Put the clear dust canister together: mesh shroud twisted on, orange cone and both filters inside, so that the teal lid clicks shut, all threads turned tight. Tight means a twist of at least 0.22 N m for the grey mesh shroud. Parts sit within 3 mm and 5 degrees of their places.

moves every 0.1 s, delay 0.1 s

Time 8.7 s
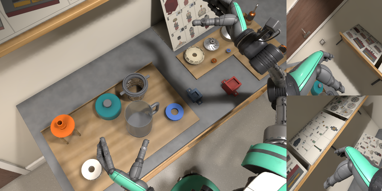C567 R539636376406504534534500594096t515488623i521606624m504606625r487607622l472604602e624704346 L486669290501501600599511499096t515512623i521394624m504394625r487393622l472396602e488745203

hold
Rt500499499i500502499
Rt500492497i500509496m500505498r500503499
Rt499485492i500515491m500514492r500509495l499505497
Rt501480487i500522485m500516489r500515490l499511492
Rt501484488m500515488r500517488l498517485
Rt500491492i500510491r500511491
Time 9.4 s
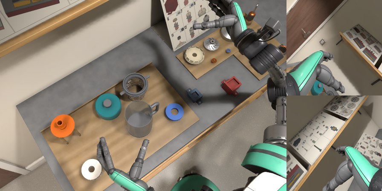C567 R540636376406504534534500594096t515472614i521623614m504621616r487618615l471612597e624704346 L486669290501501600599511499096t515512623i521394624m504394625r487393622l472396602e488745203

Rm500508494r500508494
Rt499498497i500502498r500506495l500504495
Rt500499498i500501499l499504495
Rm500501499r500502498 Lt500501499i500498499
Lt500508497i500491496m500495498r500498499
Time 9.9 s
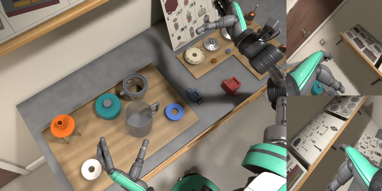C567 R539636376406504534534500594096t515464606i521630607m504630609r487631605l470622587e624704346 L486669290501501600599511499096t515512623i521394624m504394625r487393622l472396602e488745203

Lt499515492i500484491m500490494r500492495l499495497
Lt500520487i500479485m500482487r500485490l499489492
Lt500517487i500483488m500482486r500483488l498483485
Lt500510491i500490490
Li500495494m500493494r500492494
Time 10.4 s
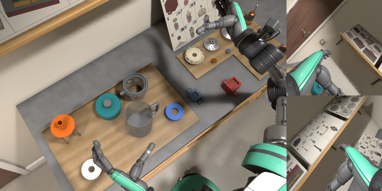C567 R539636376406504534534500594096t515464606i521630607m504631608r487631605l470623585e624704346 L486669290501501600599511499096t515533610i521373611m504374612r487377611l470382592e488745203

Lt500501498i500498497m500497498r500494495l500496495
Ri500499501m500499501r500499501l501500500 Li500501500m500499500r500498498
R497506500501498497500t500505505i500494505m500495505r500495505l501497503 L500507502499501500500t500498501i500502502
R492515500502495493500m500495505 L500518506499502499500t500496503i500504503m500502501
R485528499504492487500m500495503r500495504 L500533512497504499500t500498501i500501500m500501500
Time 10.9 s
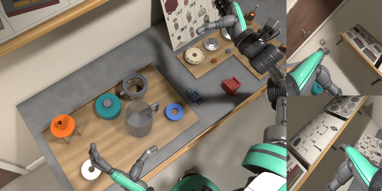C567 R539638376406506532532498595096t515466609i521626610m504628611r487628607l471621588e623706346 L486671290502502600599511498096t515535607i521372609m504370609r487371606l471379588e489746201

R480538499505489482500t500501500m500498500r500498501 L501544516496506499500i500499500m500501501e513517471
R477545499506486479500t500504502i500496502m500497501 L501552518496507499500t500501499e514516468
R475547499506485478500t500501501i500499500m500501500 L501554518496507498500e515514469
R474548498507485478500t500503502i500498501m500499501 L500555519496507498500e514511474
R474547498507486478500t500506503i500497502m500498501 L500554519496507499500e512508478
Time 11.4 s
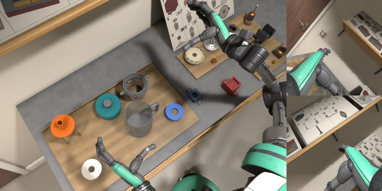C567 R528659375407535514508483598096t515470612i521622613m504624613r487625610l471618591e624714343 L487695299513508599599508487096t515534608i521372609m504371610r487371606l471378588e496754187

R474548499506486478500t500499499i500502499m500499500 L501555519495507499500e510506482
R474547499506486478500t500501501i500501499m500499500 L501554519495507498500e508504486
R474547498506485478500t500503502i500499500m500499500 L501554519495507498500e506502490
R473547497506485478500m500499501 L500555519495507498500e504502493
R473547497507486478500t500503502 L500553518496507499500e503502497
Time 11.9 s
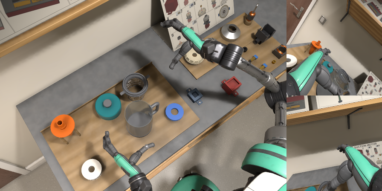C567 R516685374426567498475476594096t515474614i521621613m504622614r487625609l471618591e625710344 L488722309525516596597504474096t515534608i521372609m504371610r487371606l470378587e500756180

R472548498507486478500 L500551518496507498500e501501500
R471548497507485478500t500493496i500504498m500502499 L500543515496506499500e500500503
R471548497506485478500 L500531511497504499500e499499504
R472548496507486478500t500494497i500503499m500502499 L500517506
R472549496507486478500 L500507502
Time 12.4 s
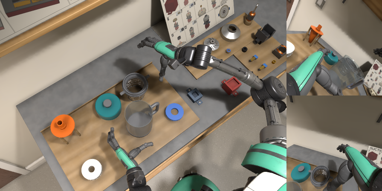C567 R503710373459591491444482581096t515470612i521623612m504624614r487625609l471618591e608714347 L489744316535520592594500465096t515534608i521372609m504371610r487371606l470378587e500756181

R473547496507486479500
R474546496506487480500
R478538497506489483500
R484527497504492488500 L500499500
R492514499503496494500
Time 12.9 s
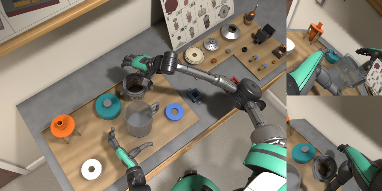C567 R492733371493600495424498564096t515469612i521624612m504624613r487625609l471618591e591717346 L488745316534521592594500465096t515534608i521372609m504371610r487371606l470378587e500756181

hold
R500501500
R500500499500500500500
hold
hold
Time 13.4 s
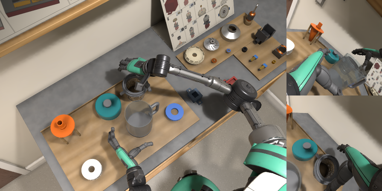C567 R490735371497600496422500563096t515469612i521624612m504624613r487625609l471618591e589717345 L489745316534521592594500465096t515534608i521372609m504371610r487371606l470378587e500756181

hold
R500501500 L501499501
R500511498 L504498510
R499522495 L507497519
R499527496 L509498526
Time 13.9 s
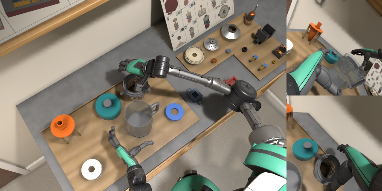C567 R490740370497600496422500563096t515469612i521624612m504624613r487625609l471618591e590719345 L490744320534521592594500465096t515534608i521372609m504371610r487371606l470377587e501757185

R499524498 L510500528
R500514499 L509502525
L507502519e503500518
L504501510e500499510
Le499499503
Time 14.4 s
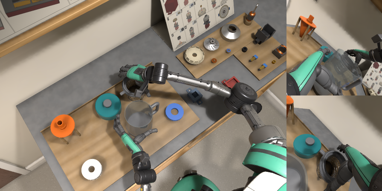C567 R490746369497600496422500563096t515469612i521624612m504624613r487625609l471618591e591721344 L494745331535521592594500465096t515534608i521372609m504371610r487371606l470377586e504758196

hold
hold
hold
R500500500t500506503i500494504m500495504r500494504l501494505 Lt500496504i500508506m500506505r500505505l501506506
Rt500511506i500489508m500489508r500489508l501489509 Lt500490508i500514510m500511509r500511509l502511510
Rt500512507i500488508m500488508r500488508l500488509 Lt500489508i500514510m500512509r500512509l501512510
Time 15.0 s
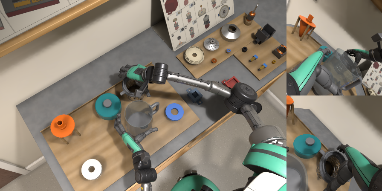C567 R490746369497600496422500563096t515474615i521618616m504619617r487620613l473611598e591721344 L494745331534521592594500465096t515530612i521379615m504377615r487376611l472385594e504758196

Ri500488508m500488508r500489507l499491506 Lt500491506i500513508m500513508r500513509l500511508
Ri500488506m500488505r500488505l499495503 Li500513507m500513508r500512507l500509506
Rt500503502i500493503m500490503r500490503 Lt500501501i500512505m500512505r500512505
Ri500497501m500500499r500496501l500501499 Lt500508495i500502501m500502501r500507503l499499500
Rt500502499i500497501m500502499r500498500 Lt500503497i500502500m500497498
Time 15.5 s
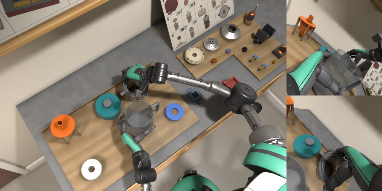C567 R490746369497600496422500563096t515481620i521607623m504606625r487603621l472599605e591721344 L493745331534521592594500465096t515525617i521394624m504394625r487395621l472399604e504758196

Rt500509502i500495502m501500500 Lt500495501i499505501m500498498
Rt500512502i500491503m500496501 Lt500488505i500508502m500502499
Rt500510503
Rt500512503i499487504m500493502r500496501l499501499 Lt500494503i500507502
R500495500500498500500r500495501 Li499509503m500501501
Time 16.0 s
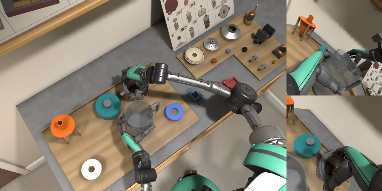C567 R490746369497600496422500563096t516484621i521608623m504606625r487603621l473598606e591721344 L494745331534521592594500465096t515518618i521395624m504394623r487395622l472398604e504758196

R500485500500493500500t499512503 Li499510503m500501501r500502500l500499500
R500469501500487500500 Li499509503
R501454501500482500500
R501446500500479500500 Lt500491503i499512503m500504502r500503500l500502501
R500443499500477500500 Lr500504500
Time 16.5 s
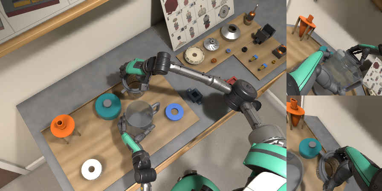C567 R490730370498600496410500543096t516484621i521607624m504606625r487602621l473596607e589715346 L494745331534521592594500465096t515519618i521396624m504395624r488397622l472398604e504758196

R500444496500475500500t497513502i499489503r501497501 Lr500502500
R502446491500474500500 Lm500503501r500503501
R503454482500473500500 Lt499494502i499512503r500504501
R505465472500473500500
R507479461500474500500 Lr500503501
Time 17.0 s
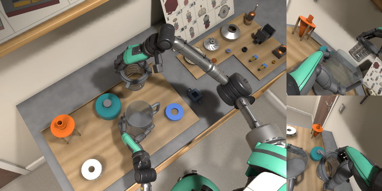C567 R491706363500600495400500499096t516485621i521608623m504607625r487603621l473596607e580705346 L494745331534521592594500465096t516518619i521396624m504396626r487398622l472400604e504758196

R508490452500475500500e499501500
R509497446500475500500t496510502
R510502444500475499500
R508507451499476500500 Lt498495502
R506514463499477500500
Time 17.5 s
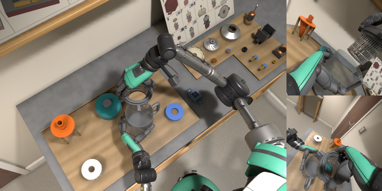C567 R495705338502600496410500456096t514484621i521607623m504606625r487603622l473596607e579708346 L494745331534521592594500465096t516519619i521396625m504396626r487398622l472400604e504758196

R504521477499478499500
R502526488499479499500t499512502 Lm500501500r501501500
R500530496499479499500
R500531499500480500500
R500527500500482500500
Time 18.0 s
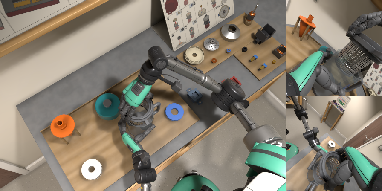C567 R495718331504600496432500426096t515485621i521607623m504607625r487603622l473596606e576714343 L494745331534521592594500465096t515521618i521397625m504397626r488398622l472400604e504758196

R501520500500487500500
R501511500500492500500
hold
R500500500
R500499500500500500500
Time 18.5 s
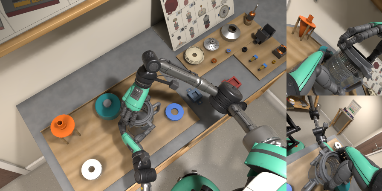C567 R495724332504600497443500418096t515485621i521607623m504607625r487603622l473596606e575716342 L494745331534521592594500465096t515521618i521397625m504397626r488398622l472400604e504758196

Li500510503r499502500
hold
hold
Lt500493502i499512503r500502501
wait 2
R501499499 Lt500492504i499509502m501500500r500501500
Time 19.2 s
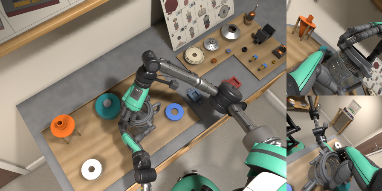C567 R495724332504600497443500418096t515485621i521607623m504607625r487603622l473597606e575716342 L494745331534521592594500465096t515523616i522396625m504397626r487398622l472400604e504758196

Lt500493503r500501500
R501499500
hold
hold
R504502501
R506505501
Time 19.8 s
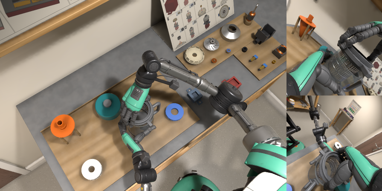C567 R496724332504600497443500418096t515485621i521607623m504607625r487603622l473597606e576716342 L494745331535521592594500465096t515523616i521396625m505396626r487398622l472400604e504758196

R506508501
R503508500
R501508500 Lt501493504i499508503m499501500
R500507500500501500500
R500505500500507501500
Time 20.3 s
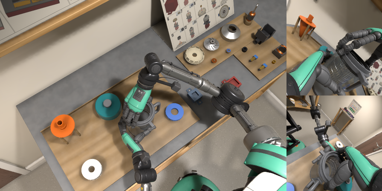C567 R497728332504600497442500418096t515485621i521608623m504607625r487603622l472597606e578718343 L494745331534521592594500465096t515522617i521396625m504396626r487398622l472400604e504758196

R500502500500514501500
R500502500500522500500
R500499500500528500500
R500499500500532500500
R500499501500532500500
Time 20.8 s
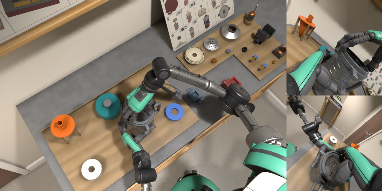C567 R497729332502600496416499446096t515485621i521608623m504607625r487603622l472598606e587721344 L494745331535521592594500465096t515521618i521397625m504397626r487398622l472400604e504758196

R500499501500532500500
R500500501500532500500
R500500501500532500500 Lm500502500r501502500
R500500501500532499500
R500500501500532499500 Lt499495502
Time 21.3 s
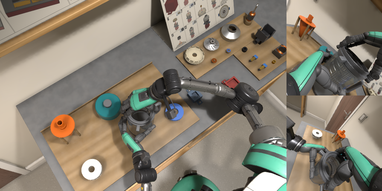C567 R497729332499600495400499499096t515485621i522608623m504607625r487603622l472598606e593721345 L494745331534521592594500465096t516521618i521397625m504397625r488399622l472400604e504758196

R500500501500532500500t497510502m501493500r501495501 Lt499494502
R500500501500532500500e495497500 Lr500502501
R500500500500532499500
R500500500500532499500 Lt500492504
R500500500500532500500 Lr499500500
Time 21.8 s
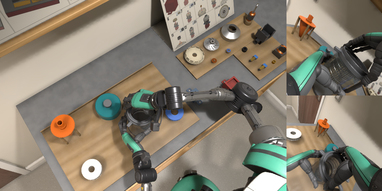C567 R496729332497600496415499552096t515485621i522608623m505607625r488603622l472598606e590721344 L494745331534521592594500465096t515523616i521398625m504398625r488399623l472400604e504758196

R501500500500532500500
R501500500500532499500 Lr500501500
R501499500499532499500e476493496 Lt500492503i500508502r500500499
R500500499499532499500e479481501
R500500498500531499500t499510502m500493501e484460508
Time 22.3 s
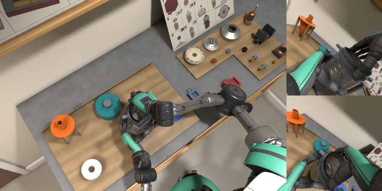C567 R496729333495600498455499590096t515485621i522608623m505607625r488604621l472598606e579718343 L494745331535521592594500465096t515521617i521399626m504398625r488399622l472400604e504758196

R500500498500531499500e487442511 Lr500502500
R501499500499532500500e487433507
R502499501498532500500e485437500 Li499506502
R501499500498532500500e483443493 Lr500502500
R501499500499532500500e481451488 Lt501491504
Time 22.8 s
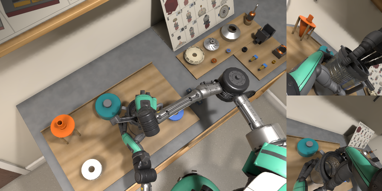C567 R496729334495600501509499600096t515485621i522608623m505607625r488604621l472598606e572690345 L494745330535521592594500465096t515522617i521400626m504398625r488401622l472400604e504758196

R501499499499532500500e481458485 Lr500501500
R501499499499532500500e480467483 L501500500500500500500t501493503i500504501m500499500r500498500
R501499499499532500500e480472482
R501499498499532500500t500510502i497489503m499492501r501494502e481477482 Lr500499500e502499500
R501499498498532500500e483481482 Lt501494502r500501500
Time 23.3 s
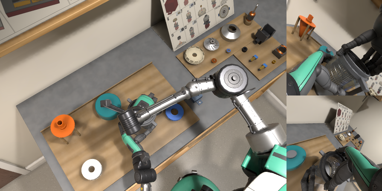C567 R497729334496600505560499580096t514485621i522608623m505607625r488604622l472598606e563673337 L494745330535521591593500464096t515520618i521401626m504398626r488401622l472400604e503757195

R500499498498532500500t502509502e484484482 Lt501493503i499504501m500501501
R499499498498526501500e487487485 Lt500492503
R498499497499519501500e491492489 Li500503501m500501500
R498499497498511501500e495494493 Lt500491503
Rt503509502r500495501
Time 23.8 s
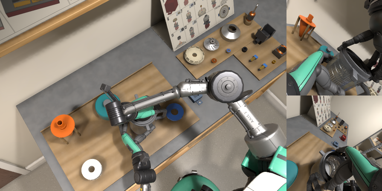C567 R497729334499600506586498552096t514486621i522608623m505607624r488604622l472598606e557667330 L494745330536521591593500464096t514519618i521402627m504399626r488402622l472400604e503757195

R499499497498502502500e501493497 Lt502491503
hold
R498499497499501501500 Lt503493502
R498500497 Li499505501
Li499506501
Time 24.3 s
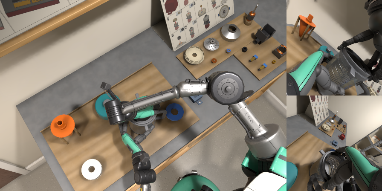C567 R497729334499600506586498551096t517486621i521608623m505607624r488604622l472598606e557666329 L494745330536521591593500464096t514516619i521400626m504399626r488402622l472400604e503757195

hold
Lm500501500r500501500l500501501
R499500497498504501500t499509502r501495501e498497497 Li499507502r500502500
R499500497498510501500e497495494 Lt502494502
R499500497499515502500e496492491 Lr499500500
R499500496499517502500e494493490 Lr500499500
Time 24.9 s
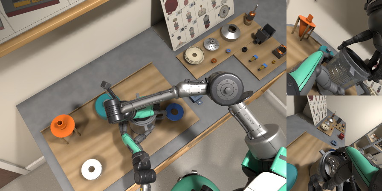C567 R498729335500600506590498544096t515485621i522608623m505607624r488604622l472598606e556664327 L494745330536521591593500463096t514516619i521402627m504399626r488403622l472402606e503757195

R499500496498518502500e494492489
R499500496498517501500e491487482
R498500497498514502500e493485481 L500499503
hold
R498501497498504502500t502508502i497489504m498491502 Lt503494502
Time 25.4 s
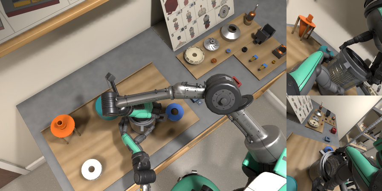C567 R498729335501600506598498520096t515485621i522608623m505607624r489604622l472598606e552659320 L494745330536521591593500463096t514516620i521403627m504400626r488402622l472402606e502757195

R498501497
hold
hold
R497502496t501506501i497491503m499494501r500496501 Lt502496501i500503501
Rt500502500i499497501m499498500r500499500l500501500 Lt501499500i500501500
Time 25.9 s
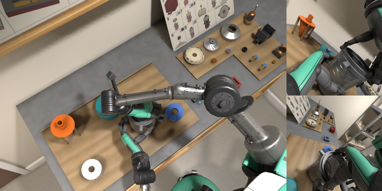C567 R498729335501600506598498519096t516485621i522609623m505607625r489604622l472598606e552659320 L494745330536521591593500463096t514516620i520403627m504400626r488402622l472402606e502757195

R498502496t500499500i500501500m500501500r500501500 Lt500501500i500499500m500499500
R498499496498500502500t500498499i500501499m500501499r500501500 L500498502t500502500m500498500r500498500
R498489497498495502500t500498499i499501499m500501499r500502500l500502499 L498496493t500502500i500497499m500497500r500497500l500498499
R499478497499489501500t499498498i499504497m500502498r500502499l500502499 L494492482t501502499i500497499m500497500r500497500l500497498
R500472498500484501500t499496498i499508495m500507496r500507496l500505497 L489489469t501508494i500488495m500492497r500493500l500494496
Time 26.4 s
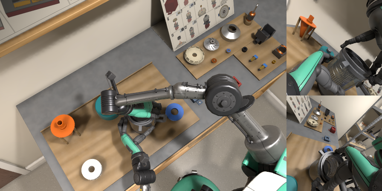C567 R498725334499600505597499525096t516482620i522610622m505610624r489607622l472600605e554656320 L492744327535521591593500464096t514519619i520403627m504397626r488400622l472401605e502757192

R500475498500483500500t500491496i499512492m499510494r499512492l501509495 L487488463t501512492i501478489m500485492r500486495l500488492
R500486499500488500500t502494497i499509494l500512492 L487489465t500512491i501481490m500483490r500486494l499483488
R500495499t500496497i500506495m499504497r499507496 L491492473i501487491m500489493r500485491
Rt498499499i500505496l499507494e500497497 L494495485t500502498i500493495m500494496r500490493
Rt498500499i500505496l499505496 L498498495t500499502
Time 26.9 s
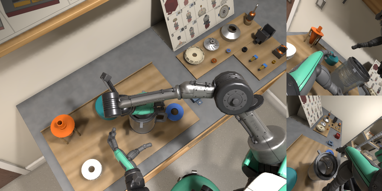C567 R498718334498600505591500541096t516475616i521618619m504619617r488619614l472613596e557652319 L487740313534521592594500465096t515533609i521380615m504378616r487380613l472386595e498755178

Ri500504496 Lt500498503l499496497
R500500500i500504497 Lt500497503
Rl500501499 Lt500498501l499496496
Lt500498501
Lm500501501
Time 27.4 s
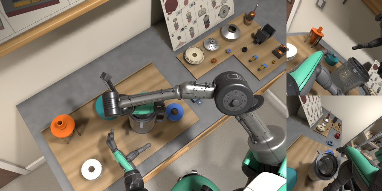C567 R498718334498600505591500541096t515475615i521619618m504619617r488620614l471616593e557652318 L487740313535521592594500465096t515529613i521379614m504377615r487378611l471381591e498755178

Lt500496503i498504503m500515503r500509504l500501501
Lt501491506i496510507m501555495r500544505l501520513
Lt499486508i495515509m502570474r501574481l505560511
Ri500503497 Lt498487507m502556461r502567456l508575482
Ri500503497 Lt500492504m502525469r500536456l506554456
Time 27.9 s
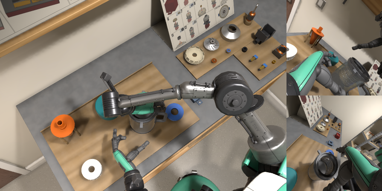C567 R498718334498600505591500541096t515475615i521619618m504619617r488620614l471616593e557652318 L487740313535521592594500465081t514516621i516392623m505449593r489451594l476441600e498755178

Ri500503497 Lr500509475l503520463
Ri500504497 Lm500502493r501501493
Lm500501495r501500498
Rt500500501i500504497m500499500 Lr501500498l501500498
Rt501502503i499499500m500483503r500491503l500498501
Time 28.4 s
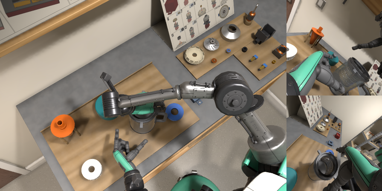C567 R498718334498600505591500541096t515475615i521619618m504619617r488620614l471616593e557652318 L487740313535521592594500465073t515513623i515394624m506456575r490460569l479461563e498755178

Rt502506505i496493503m500446493r500457503l501479512 Lr500500498
Rt501510506i495489505m501433471r501428478l505444508 Lr500500498l500500498
Rt499510505i496492503m502448457r502436453l507429481
Rt499507503m502477470r501467456l506448455
Rm501494487l503479463
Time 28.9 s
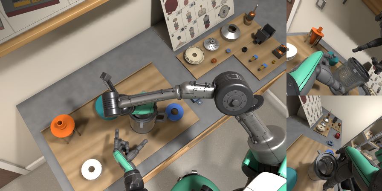C567 R498718334498600505591500541074t515486622i515606624m506545581r489541576l478540580e557652318 L487740313535521592594500465073t515513623i515394624m506457574r490460566l479461560e498755178

Rm500498493r501499491l501498484
Rl501500497
R503499501500497501500t500501500i500496501m500500497r500500496l500501496 L495496500499499500500t500494502i499505502
R508497503501492504500t500506502i500491503m500500498r500500497 L486491500498498500500t500489502i499511502e488491503
R516495506502486507500t500504501i500498501m501500500r500500499 L475483501496496501500t500488501i500512501e481486506
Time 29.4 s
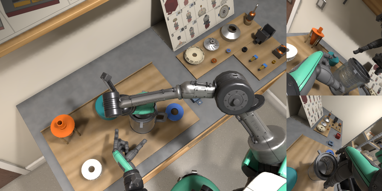C567 R499718334496600505589501545068t515489623i515602625m506544574r490540566l479539560e559650319 L485738313534522592594499466064t515507624i515401626m506457574r490460566l479461560e496753179

R522493508503480510500t500502501 L465478502494493501500t500489500i500509500e477482510
R526493509504476512500m500500501e556485523 L459473502493492501500t500491499
R527493509504474513500e562499531 L455471502493491501500t500489500i500507499
R526495508504474513500e564514536 L454472503492491501500t500494500i500510500
R525497509504474512500e564527537 L454472503492491501500t500495500i500504500
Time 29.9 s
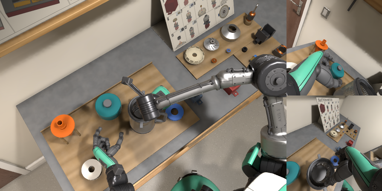C567 R510715338473596505563513577066t515491624i515602625m506543575r490540566l479539560e587647332 L464726314521533592598498479040t515491624i515415626m506457574r490460566l479461560e484743186

R523499509504474512500e563538534 L454472503493492501500t500496500i500504500
R523501509504474513500e564549529 L453474503493492501500t500501500i500501500
R521503508504474513500e564559523 L452480503492491502500t500497500i500506500m500500499r500499499l500500499
R521504508504474513500e563567514 L450486503492490502500t500499500i500501500m501500500r500499500
R521507509504475513500e564572503 L450496503492490501500t500496500i500504500m500500499
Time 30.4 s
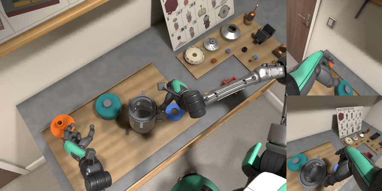C567 R520715342452588494518516597066t515491624i515602625m506543575r490540566l479539560e619672345 L439716316506545589600498494034t515488624i515421626m506457574r490460566l479461559e475731195

R523510510503475513500 L452504502492490501500t500499500i500499500m500500501
R526520511503476512500 L460510502493492501500
R531532513503477512500 L472509501495494501500
R531544513504479511500 L484506501497496501500
R527552512504481510500 L493503500
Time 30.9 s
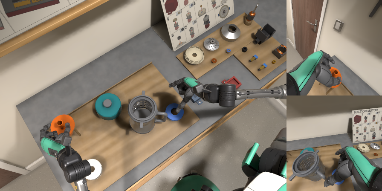C567 R532726347441577477475510596066t515491624i515602625m506543575r490540566l479539560e650708329 L421719317496554584600500505033t515486624i515420626m506457575r490459566l479461559e474726202

R521555509503483509500
R517555507502484508500e524503467
R513547506502487507500e515490483
R510535505501491505500e507484496
R506521504501495503500e503485502
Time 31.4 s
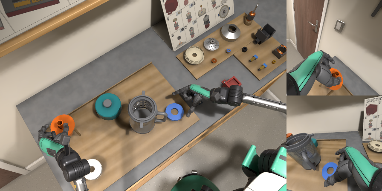C567 R540750349438570465451501587066t515491624i515602625m506543575r490540566l479539560e661711314 L421719317495554584600500506034t515487624i515420626m506457575r490459566l479461559e474726203

hold
R501502500
hold
hold
L500507503
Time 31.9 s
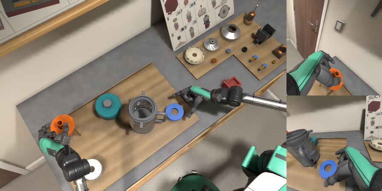C567 R541752350438570464450500586066t515491624i515602625m506543575r490540566l479539560e662709315 L421719317495554584600500506034t515487624i515420626m506457575r490459566l479461559e474726203

L500515506
L500522509
L500523510
L500520510
L500515508
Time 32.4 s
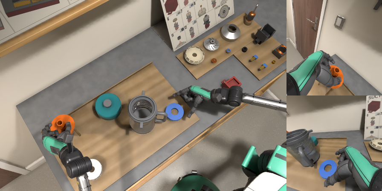C567 R541752350438570464450500586066t515491624i515602625m506543575r490540566l479539560e662709315 L420728321495554584600500506034t515487624i515420626m506457575r490459566l478461559e476729205

L500508504
hold
hold
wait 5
Lt500495500i500506500
L499499500t500489500i500512500
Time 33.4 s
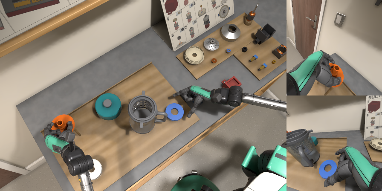C567 R541752350438570464450500586066t515491624i515602625m506543575r490540566l479539560e662709315 L420731322495554584600500506032t515486624i515421626m506457575r490459566l479461559e477729206

Lt500488500i500513500
L500499500t500489500i500513500
Lt500490500i501513500
Lt500490500i501507500
Lt500498499i501506498m500500499
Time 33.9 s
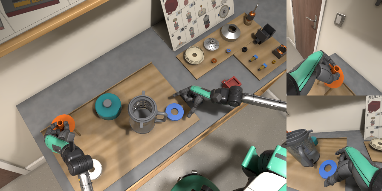C567 R541752350438570464450500586066t515491624i515602625m506543575r490540566l479539560e662709315 L420730322495554584600500506011t515472625i515437627m506457575r490459566l479461559e477729206

Lt501491496i502512495m500500497r500500498l500499498
Lt502485494i503519492r500500497l501500497
Lt502482494i503519493m500500497l501499497
L501494500m500500497r500500497l501499497
L501484500t502482495m500500497r500500497
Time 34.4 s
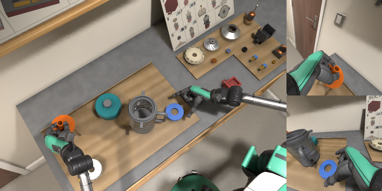C567 R541752350438570464450500586066t515491624i515602625m506543575r490540566l479539560e662709315 L420730322495554584600500506010t515472624i516439625m506456571r490459563l479460556e477729206

L501468500m500500497r500500497l500500498e493486502
L500455499m500500497r500500497l500500498e490479504
L500445499e490475507
L501442500m500500497r500499497l500499498e492474510
L510446502500501500500e494476511
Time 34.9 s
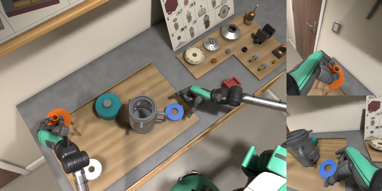C567 R541752350438570464450500586066t515491624i515602625m506543575r490540566l479539560e662709315 L420708322495554584600500506010t515472624i516440625m506456567r490459559l479460553e473719209

L524454505500503500500t502481494m500500497l500499498e497482509
L538463507500504500500m500500497r499499498l500499499
L547471509500505500500
L551477509500506500500
L552478510500506500500
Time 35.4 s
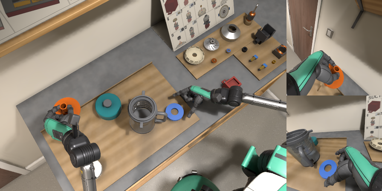C567 R541752350438570464450500586066t515491624i515602625m506543575r490540566l479539560e662709315 L439691325500554584600500499009t515472624i516439625m507456563r490458556l478458551e473714214

L551478510500506500500
L552478510500506500500e501485510
L553482510500506500500e498481506
L553486509500506500500e501484510
L554493510500506499500e506494515
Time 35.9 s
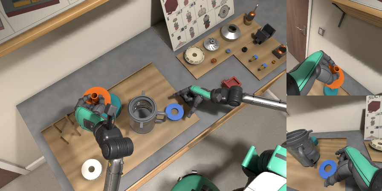C567 R541752350438570464450500586066t515491624i515602625m506543575r490540566l479539560e662709315 L466681330508554584599501490009t515472624i516439625m507456563r490458556l478458551e474708219

L555497511500506499500
L556503511500506500500
L556508510500506500500
L548516508500505500500
L535526506499504500500e507512505
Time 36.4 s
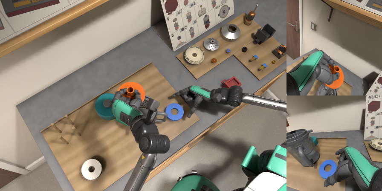C567 R541752350438570464450500586066t515491624i515602625m506543575r490540566l479539560e662709315 L493684335517554583598500480009t515472624i516439625m507456563r490458556l478458551e479710228

L520536504e503518497
L508541502500501500500e501522491
L502544500e500525487
L500543499e501523485
L500538499e501520487
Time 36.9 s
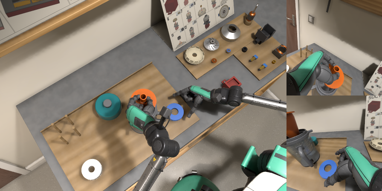C567 R541752350438570464450500586066t515491624i515602625m506543575r490540566l479539560e662709315 L499704336518554582598500479009t515472624i516439625m507456563r490458556l478458551e480720224

L500528499e501514490
L500517500
L500507500
hold
hold
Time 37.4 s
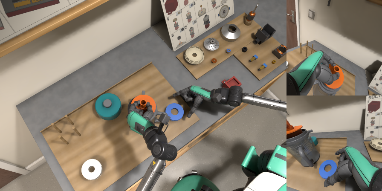C567 R541752350438570464450500586066t515491624i515602625m506543575r490540566l479539560e662709315 L499713336518554582598500478009t515472624i516439625m507456563r490458556l478458551e481724221

hold
hold
L498504501494500501500
L497508503490500502500
L499508503492500501500
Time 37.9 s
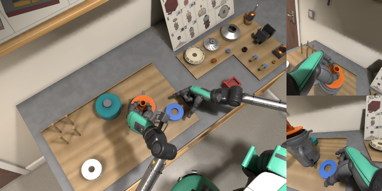C567 R541752350438570464450500586066t515491624i515602625m506543575r490540566l479539560e662709315 L498714336517560578598500479009t515472624i516439625m507456563r490458556l478458551e481723223

L500505502
L500502501499500500500t503482495i503517494m500499500r500499500
L500500502
L500500501502500500500
L500502499504500499500
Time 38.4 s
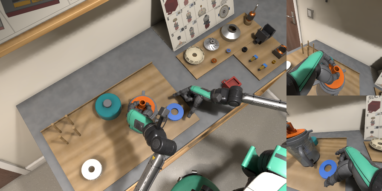C567 R541752350438570464450500586066t515491624i515602625m506543575r490540566l479539560e662709315 L498716337517561577598500478010t516472624i516439625m507455563r490457556l478458551e482722224

L500507497506500499500
L500509496505500499500
L500507497504500499500
hold
hold
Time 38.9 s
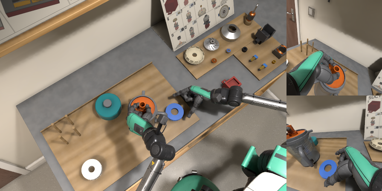C567 R541752350438570464450500586066t515491624i515602625m506543575r490540566l479539560e662709315 L498719336518555581598500478010t516472624i516439625m507455563r490457556l478458551e482727220

hold
R496505497e497495506 L500501500t501491498i501509498
R492512494e493492512 Lt499500500i500501500
R489518492e491490516 Lt500501500i500499500
R489519493e490495515 L500499500t500501500i500499500
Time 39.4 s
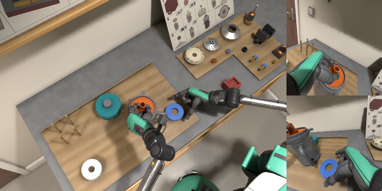C567 R539756348438570464450500586066t515491624i515602625m506543575r490540566l479539560e660706319 L498719336518555581598500478012t516474624i516438626m507455563r490457556l478458551e482727220

R491516494e491498512 Lt500502500i500498500
R493512495 Lt500502500i500497500
R496506497 Lt500506500i500492500m500502503r500501502l501502502
Lt500504500m500503505r500502506l501502503
Lt500501500m500501509r500501505l501502506
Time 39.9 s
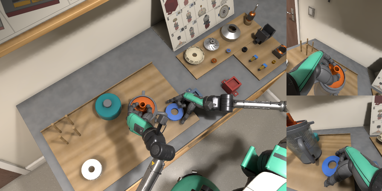C567 R535762346438570464450500586066t515491624i515602625m506543575r490540566l479539560e657706323 L498719336518555581598500478020t516478624i516431626m507457566r490459559l479460553e482727220

R501500500 Lm500500506
Lm500499505r500500502l500501503
Rt500506500i500494500 L499494498t499504500i499495500m500499503r500500502l500500502e497494499
Rt500512500i500489500 L498484494t499510500i499490500r500500502l500500502
R500499500500499500500t500512500i500488500 L490483484499498501500t500515500i500485499r500500502
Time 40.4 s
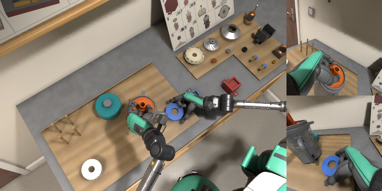C567 R536762346438570464450500586056t515498625i515595625m506543575r490540566l479539560e657706322 L497716335518555581598500478027t515482624i515424626m507456574r490459564l479461558e481725220

Rt500511500i500495500 L479497471497496501500t500517500i500483499
Rt500503501i500495501m500500499 L469510462496494500500t500518500i500483500r500501501e486505465
Rt500508501i500489501m500500497r500501498l500500497 L466517459496494500500t500516500i500488501r500501501e487506459
Rt501513501i501483501r500500497l501500497 L466518458496494500500i500491500e489505457
Ri501485500m500500497r500500497 L466519459496494500500t500505499r500500501e492505456
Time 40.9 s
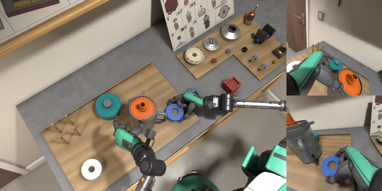C567 R536762346438570463449500586050t515502625i515590626m506543572r490540564l479539558e657705323 L483720318511560579599499487064t515507624i515400626m507456574r490460565l478461559e475727204

R500495500500501500500t501515500m500500497r500500497l501501497 L466519459496494500500e494504456
R501485500500502500500m500500497r500500497e503494498 L466520459496493500500t500501500e496502456
R501471500500503500500m500500497r500500497l500500498 L467521459496493500500e499500457
R501458499500503500500t500515500m500500497r500500497l500500498 L468524460496494501500e501499457
R500449500500503500500 L469526462496494501500e504499458
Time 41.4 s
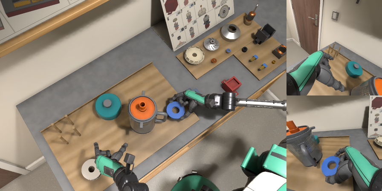C567 R536752346437570466452500588050t515502625i515590625m506544567r490540560l479540554e659703321 L466731297502565576600499498066t515509624i515400626m507456574r490460566l479461559e473728181

R500446499500504500500m500500497r500501497l500501498 L469529463496494500500e506498460
R499443499500504501500 L471529465496495500500e507496462
R500444499499504501500 L473532466497495500500e508496465
R496445498499504500500m500501498r500501499l500501499 L477528472498496500500
R489447496500505500500 L483521480498497500500
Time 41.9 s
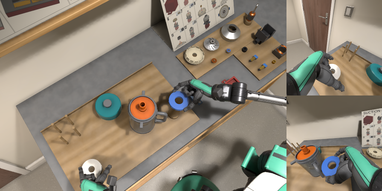C567 R536724346435570470459500591050t515502625i515590625m506544564r490541557l478541552e660704319 L451746280495569572600500507066t515509624i515400626m507456574r490460566l479461559e476726163

R476455492500505500500 L490512489498498500500
R463466489500506500500r499501499
R454480487500505500500 L499501499
R449491485500505501500
R448499484500505501500
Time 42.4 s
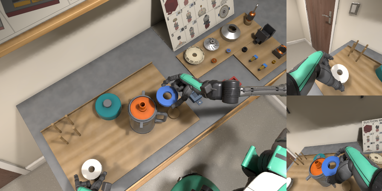C567 R517710341432570476467500594050t515502625i515590625m506545563r490542556l478542551e642694338 L448749277494570571600500509066t515509624i515400626m507456574r490460566l479461559e477726160

R450502484500505500500
R460504488
R475507493500502500500
R489508497
hold
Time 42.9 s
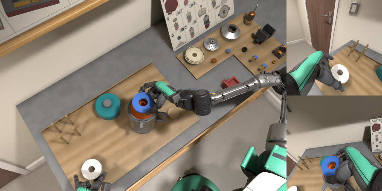C567 R500712336431570479472501596050t515502625i515590625m506545563r490542556l478542551e622687347 L448749277494570571600500509066t515509624i515400626m507456574r490460566l479461559e477726160

hold
hold
hold
hold
R500505501501500500500e501498501
R501511501e501499500
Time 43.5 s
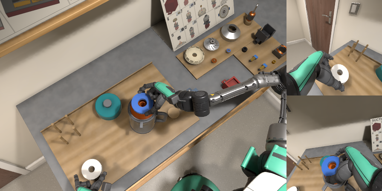C567 R500713337431570480472500596050t515502625i515590625m506545563r490542556l478542551e621687347 L448749277494570571600500509066t515509624i515400626m507456574r490460566l479461559e477726160

R501515501501500500500
R500516501501500499500
R497513500503500494500
R496510498504500489500
R497506498503500490500
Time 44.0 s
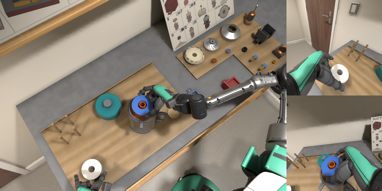C567 R500720337437575482472499596050t515502625i515590625m506545563r490542556l478542551e618687348 L448749277494570571600500509066t515509624i515400626m507456574r490460566l479461559e477726160

R499505499 L500500500
hold
R503501501
R503501501499500503500
R503503501498500507500
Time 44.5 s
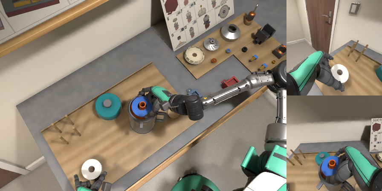C567 R500722337439577483472499596050t515502625i515590625m506545563r490542556l478542551e617687348 L448749278494570571600500509066t515509624i515400626m507456574r490460566l479461559e477726161

R502505501497500508500
R502505500498500508500
R501503500498500505500
hold
hold
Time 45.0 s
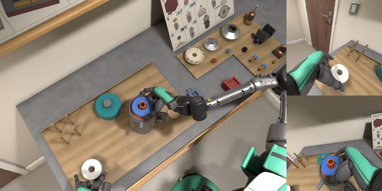C567 R500723337431570480472499596050t516503625i515591625m506545563r490542556l478542551e622689347 L448749278494570571600500509066t515509624i515400626m507456574r490460566l479461559e477726160

hold
hold
R500501499t500507501i500492501 L499510506
Rt500499500i500499500 L499520512
Ri500501500 L499525515
R500500500t499498500i500501500 L499522512
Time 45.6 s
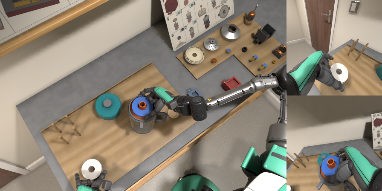C567 R500723337431570480472499596051t516503625i515592625m506545563r490542556l478542551e622690347 L448754281494570571600500509066t515509624i515400626m507456574r490460566l479461559e478730164

Rt499497500i500501500 L499513507
Rt499496500i500502500 L500505502
Rt499489499i500507500m500499504r500500503l500499501
R500500499t499487499i500507500m500500506r500499504l501497503
Rt498486498m500500506r501497504l501498505
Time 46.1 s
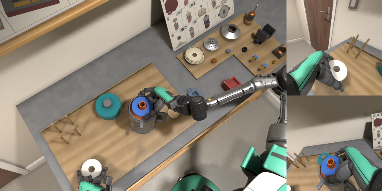C567 R500723337431570480472500596057t517500625i515599625m506544565r490542558l478541552e622689347 L448759283494570571600500509066t515509624i515400626m507456574r490460566l479461559e478732166

Rt497488497m500500506r500499505l501499503
Rt498494498m500499505r500500504l500500502
Rt500503501r500500504l500500502
R501496500t500508501i500497500m500500502r500500503l500500504 L500499500t500495500i500502500
R502486501t500513501i500492500 Lt500490500i500507500
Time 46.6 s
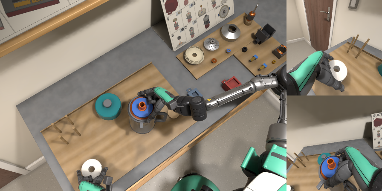C567 R500723337432570480472500596067t515490624i515601625m506543573r490540564l478539557e622689347 L448759283494570571600500509066t515509624i515400626m507456574r490460566l479461559e478732166

R501474502500499501500t500513500i500489500r500500501 Lt500488500i500508499
R493463507500494501500t500511500i500490500 Lt500489500i500506499
R483459512499489501500t500505500i500495500l501500500 Lt500499500i500501500
R472460518498484502500t500503500i500501500 Lt500495500i500504501r500500499
R465464521498480502500t500503500i500499500e479486503 Lt501490501i501510502m500500497r500500497l500500498
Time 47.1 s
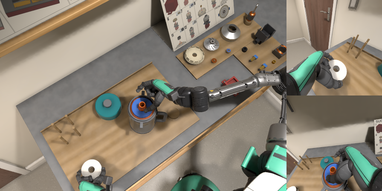C567 R496708340433569473462500593044t515506624i515588626m506544574r490540566l479539560e620686347 L448759283494570571600500509052t515498624i515407626m507456574r490460566l479461559e478732166

R461466523498477503500t500508500i500494500m500500499r500500499l500500499e471486503 Lt501485500i501514501l501500497
R460472523497476504500t501512500i501488500m500500497r500500497l500500497e465488504 L500496500m500500497r500500497e500498500
R461490522497477504500t500498500i500500499m500500501r500500501l500500501 L501489500500501500500t500486500i500514500m500500497r500500497l501499497e495497499
R463508521498480504500t500494500i500504500l500500501 L503476504500502500500m500500497e492493502
R471530517499486503500m500500502r500500502 L510466512500504500500m500500497r500500497l500500498e491492511
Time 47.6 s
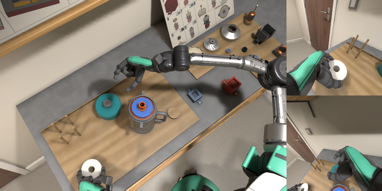C567 R478697350446564445430501571035t515512624i515582625m506543573r490540565l479539559e602683350 L448755283494570571600500508050t515497624i515408626m507456569r490460562l479460555e477729166

R479546512499491502500 L519460521500505500500m500500497r500499497l500500498e490494521
R486554508499494501500 L525457527500505500500e490495529
R489556507499495501500 L527458528500505500500i501514501m500500497r500499497l500499498e490495534
R490555506499495501500 L526458529500505500500e491494536
R490556505499495501500 L526460528500505500500e492492538
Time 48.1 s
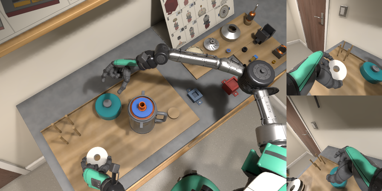C567 R469720355453562437420500559042t515507624i515586626m506544575r490540566l478539559e592695350 L459736294500570571600500500050t515497624i515408626m507456565r490459557l479460552e473727180

R490552505500495501500 L526459529500505500500t501486500m500499498r500499499l500499499e494489540
R491546505500495500500 L527459529500506500500e496487540
R494534503 L527459529501506500500e497484541
R496521502500498500500 L528461529501505500500
R499510501 L530467532500505500500
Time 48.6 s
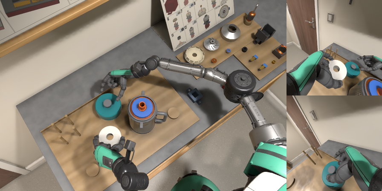C567 R465742357458561432415501553042t515507624i515586626m506544575r490540566l478539559e584706347 L472716309506570571600500491050t515497624i515408626m507455563r490458556l478458551e471720201

L533473536500506500500
L536484538500506500500
L537493539501505500500e514489539
L536500538501505500500e516491536
L531502534501504500500e515493530
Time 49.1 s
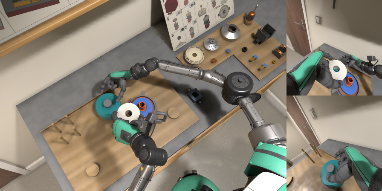C567 R465743357459561432415500552042t515507624i515586626m506544575r490540566l478539559e583706347 L490707327513570570598500482050t515497624i515408626m507455563r490458556l478458551e477714222

L521506523500503500500
L511507512
L504506503
hold
hold
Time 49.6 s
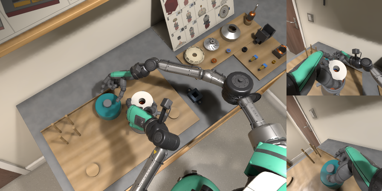C567 R465743357459561432415500552042t515507624i515586626m506544575r490540566l478539559e583706347 L498709335515570570598500479050t515497624i515408626m507455563r490458556l478458551e480714227

L500499500
R500500500
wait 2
L501500502495500501500
L502500505489500502500
L503501507486500503500
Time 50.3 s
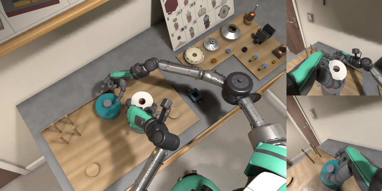C567 R465743357459561432415500552042t515507624i515586626m506544575r490540566l478539559e583706347 L498710336515573567598500479050t515497624i515408626m507455563r490458556l478458551e482711230

L502501506487500503500e506477515
L501502504492500502500e502480508
L499501501e498487501
L499502497e497496497
L499501495501500499500
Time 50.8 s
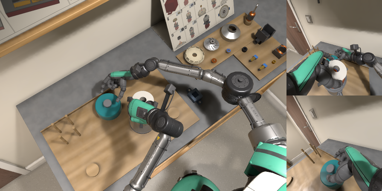C567 R465743358459561432415500552042t515507624i515586626m506544575r490540566l478539559e583706347 L499711338512582555598500479050t515497624i515408626m507455563r490458556l478458551e483704233

L499501494505500498500
L499503495511500498500
L499505495514500497500
L499506496514500497500
L500503497509500498500
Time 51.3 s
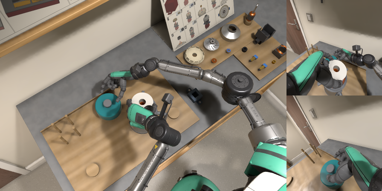C567 R465743357459561432415500552042t515507624i515586626m506544575r490540566l478539559e583706347 L498712335515573567598499478050t515497624i515408626m507455563r490458556l478458551e479711227

hold
hold
hold
L500500500
hold
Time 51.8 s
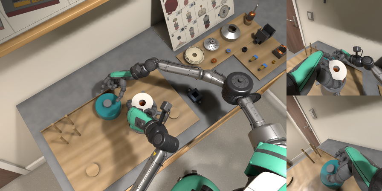C567 R465743357459561432415500552042t515507624i515586626m506544575r490540566l478539559e583706347 L498713335516569571598500478050t515497624i515408626m507455563r490458556l478458551e479713225

L500501500
L500505500
L500510500
L500512499
L500510499
L500506500
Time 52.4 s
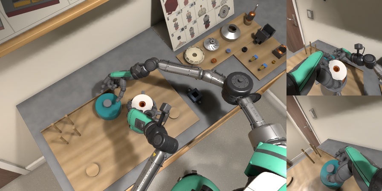C567 R465743357459561432415500552042t515507624i515586626m506544575r490540566l478539559e583706347 L498717335516569570598500478050t515497624i515408626m507455563r490458556l478458551e479715224

hold
hold
hold
R497510494 Lt501489501i500511501r500499499
R494520489 L500500499t500496500i500504500r500499500
R493525486 Lt500501500i500499500r500501500
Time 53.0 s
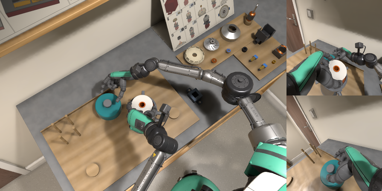C567 R464746356459561432415500552042t515507624i515586626m506544575r490540566l478539559e582708347 L498718335516569570598500478051t515497625i515408626m507455563r490457556l478458551e479715224

R494520489 L500499500t500501500r500501500
R497513493 Lt500502500i500498500
Lt500502500i500498500
R500500500 Lt500507500i500494500m500500502r500500502l500501501
Lt500508500i500494500m500501506r500501504
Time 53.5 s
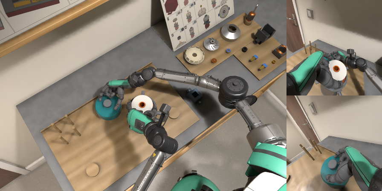C567 R462753353459561432415500552042t515507624i515586626m506544575r490540566l478539559e581711346 L498718335516569570598500478056t515500624i515404626m507455563r490458556l478458551e479715224

Lm500502507l501502505
Lm500501507r500501506l501501504
Rt500504500i500498500 L500498498t500497500i500502500m499500506r500501507l501501507
Rt500509500i500493500 L498490494t500491500i500508500e495494496
Rt500513500i500489500 L493482487501499500500t500494501i500506501m500500502
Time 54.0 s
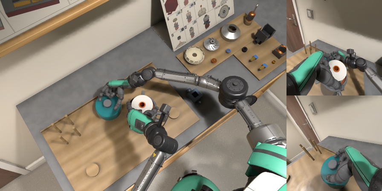C567 R462753353459561432415500552040t515509624i515585626m506544575r490540566l478539559e581711346 L498717335516569570598500478062t515505625i515402626m506457573r491460565l479461558e479715224

Rt500511500i500489500 L481484474502497500500t500494501i500506501m501500500r499500499l500499500
Rt500509500i500488500 L470493462503494500500t500499500i500501500m500500501r499500500l499500500
Rt500509500i500487500 L464500455504493500500t500499499l500501500e483508454
Rt500509500i500495500 L463501453504493500500t500500499i500500499l500501500e484507450
Rt500502499i500495498 L463501453504493500500t500498499i500502499l501500500e488506448
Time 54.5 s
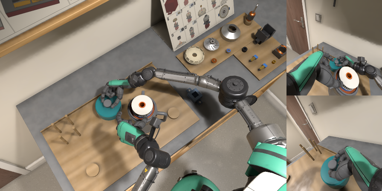C567 R462753353459561432415500553019t515523625i515570626m506543574r490540566l478539559e581711346 L485713319510566575599500486052t515499625i515408626m506457575r490460566l478461560e471716207

Rt501509497i501488496m500500497r500500498l500500498 L463501453504493499500t500497500i500503500e492506447
Rt502516495i503480494r500500497l501500497 L463500454504493500500t500491501i500507501m500500499r500499499l500500499e496503446
R500498499t502519495i503480495m500500497r500500497 L463502454503493500500t500499500i500501500r500499500l500499500e499502446
R501488499500503501500t502520495m500500497r500500497l501501497 L464501455503493500500l500500501e502499447
R501477499500505501500m500500497r500500497 L467501458503494500500l500500501e505497449
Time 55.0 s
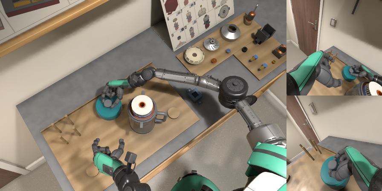C567 R462753352459561432415500553017t515523624i516568625m506544571r490540563l479539557e582710346 L466713297501560580600500498045t515494625i515413626m506457574r490460566l478461559e469718180

R504462499500509500500i502481494m500500497r500500497l500500498 L474500467503495500500t500501500e506496460
R506450498500511500500m500500497r500500497l500500498e520459510 L483500477502497500500
R508444497500512500500e522453508 L491500488501498500500l501500500
R508443497500512500500m500500497r500501497l500501498e519453504
R508444496500513500500
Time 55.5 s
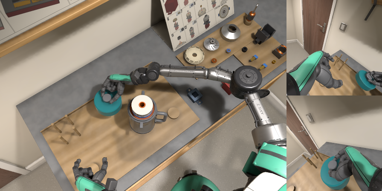C567 R464731352447561441425500566017t515523624i515568625m506544567r490540559l479540553e591691350 L456713284496557582600500505047t515496624i515411625m506457574r490459566l479461560e471716167

R509444496499513500500m500500497l500501498
R512444493499514500500m500501498r499501499
R518447491499515500500
R529456486500516500500
R540468483500517500500r500502499l500501500e537492497
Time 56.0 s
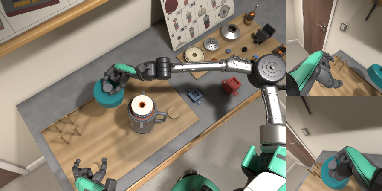C567 R470705349434560455443500582018t515523624i515568625m506545563r490541557l478541551e602676348 L456713284496557582600500505047t515496625i515411625m506457574r490459566l479461560e471716167

R548482479500516500500e541501497
R551493477499514500500e540508496
R550501477499512499500
R545504480499511499500
R532506486500508499500
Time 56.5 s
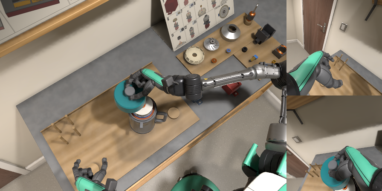C567 R493698339425560473466499594018t515523624i515568625m506545563r490543556l478542551e622680346 L456713284496558582600500505047t515496625i515411625m506457574r490459566l479461560e471717167

R519509491500505499500
R508507496
R502504499
hold
hold
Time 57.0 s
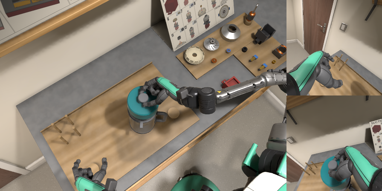C567 R500701336424561478472500596018t515523624i515568625m506545563r490543556l478542551e625682345 L456713284496558582600500505047t515496625i515411625m506457574r490459566l479461560e471717167

hold
R499510501
R498519503t501520494
R498524503
R499521501
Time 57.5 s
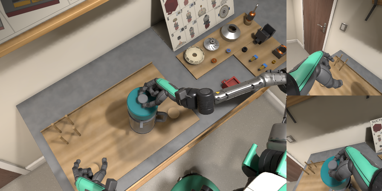C567 R499706337424561478472500596018t514523624i515568625m506545563r490543556l478542551e625684346 L456713284496558582600500505047t515496625i515411625m506457574r490459566l479461560e471717167

R500518500
R501514499
R501508500
hold
hold
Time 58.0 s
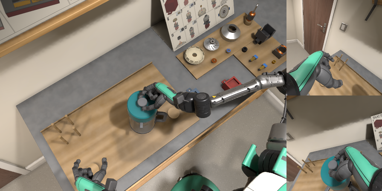C567 R499713337424561478472500596018t515523624i515568625m506545563r490543556l478542551e625686346 L456713284496558582600500505047t515496625i515411625m506457574r490459566l479461560e471717167

R500505500
R499508500
R499510500
R498512500t499519495
R498512500
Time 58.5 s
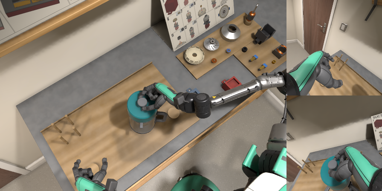C567 R499713337423560478472499596017t516524624i515568625m506545563r490543556l478542551e625686346 L456713284496557582600500505047t515496625i515411625m506457574r490459566l479461560e471717167

hold
Rt501519495i503480494
hold
hold
R499502500
R500496500
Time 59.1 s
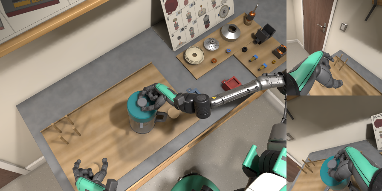C567 R499714337423560478472499596017t518524624i516568625m506545563r490543556l478542551e625686346 L456713284496557582600500505047t515496625i515411625m506457574r490459566l479461560e471717167

R499495500 L499500501
R500496500
hold
hold
hold
Rt502515497i502485496
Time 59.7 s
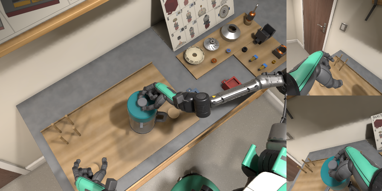C567 R499713337424561478472500596018t515523624i515568625m506545563r490543556l478542551e624686346 L456713285496558582600500505047t515496625i515411625m506457574r490459566l479461560e471717167

Rt501505499i501495499
Rt500499500i500501500
R501496500i500501500
R504488501t500499500i500502500
R511480504t500498500i500502500
R525479512500503500500t501495500i500506500m500500502r500499501l500499501
R538483520499506501500t501490500i500511500m500499506r500500503l500500503
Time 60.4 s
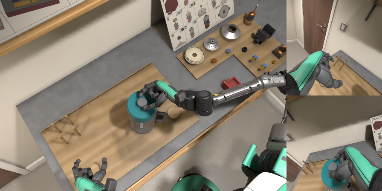C567 R502707338424561478472500596023t514520624i515571625m506545563r490543556l478542551e629687344 L456713284496557582600500505047t515496625i515411625m506457574r490459566l479461560e471717167

R547487524499507502500t501490500i500512500m500498507r500498506l500499504
R549489526499507502500t500493500m500499507r500499503l501498506e542534474
R547489525500507502500m500500505r500497504e535537473
R543491523500507501500r500498504l500500502
R533492518500505501500l500500502
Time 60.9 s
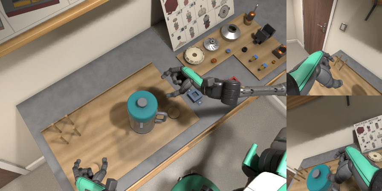C567 R524700350419558488484499599039t515509624i515584625m506543573r490540562l478540558e648704332 L456713284496558582600500505047t515496625i515411625m506457574r490459566l479461560e471717167

R523496513499503500500m500500501
R512498506499502500500r500501501
Rr500501501l501499501
hold
hold
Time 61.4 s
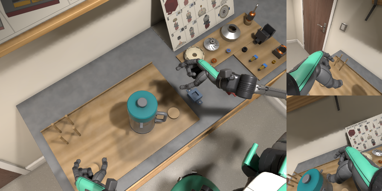C567 R533699354419557491489500599040t515509624i515584625m506543574r490540566l479539560e652708328 L456713284496558582600500505047t515496625i515411625m506457574r490459566l479461560e471717167

hold
hold
hold
hold
hold
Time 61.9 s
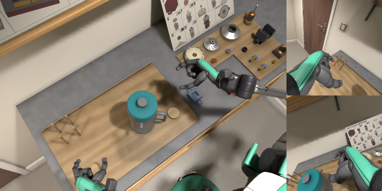C567 R533699354419558491489500599040t515509624i515584625m506543574r490540566l479539560e652707328 L456713285496558582600500505047t515496625i515411625m506457574r490459566l479461560e471717167

hold
hold
hold
hold
hold
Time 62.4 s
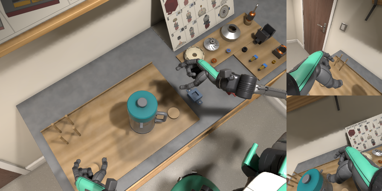C567 R533699354419558491489500599040t515509624i515584625m506543574r490540566l479539560e652707328 L456713285496558582600500505047t515496625i515411625m506457574r490459566l479461560e471717167

done
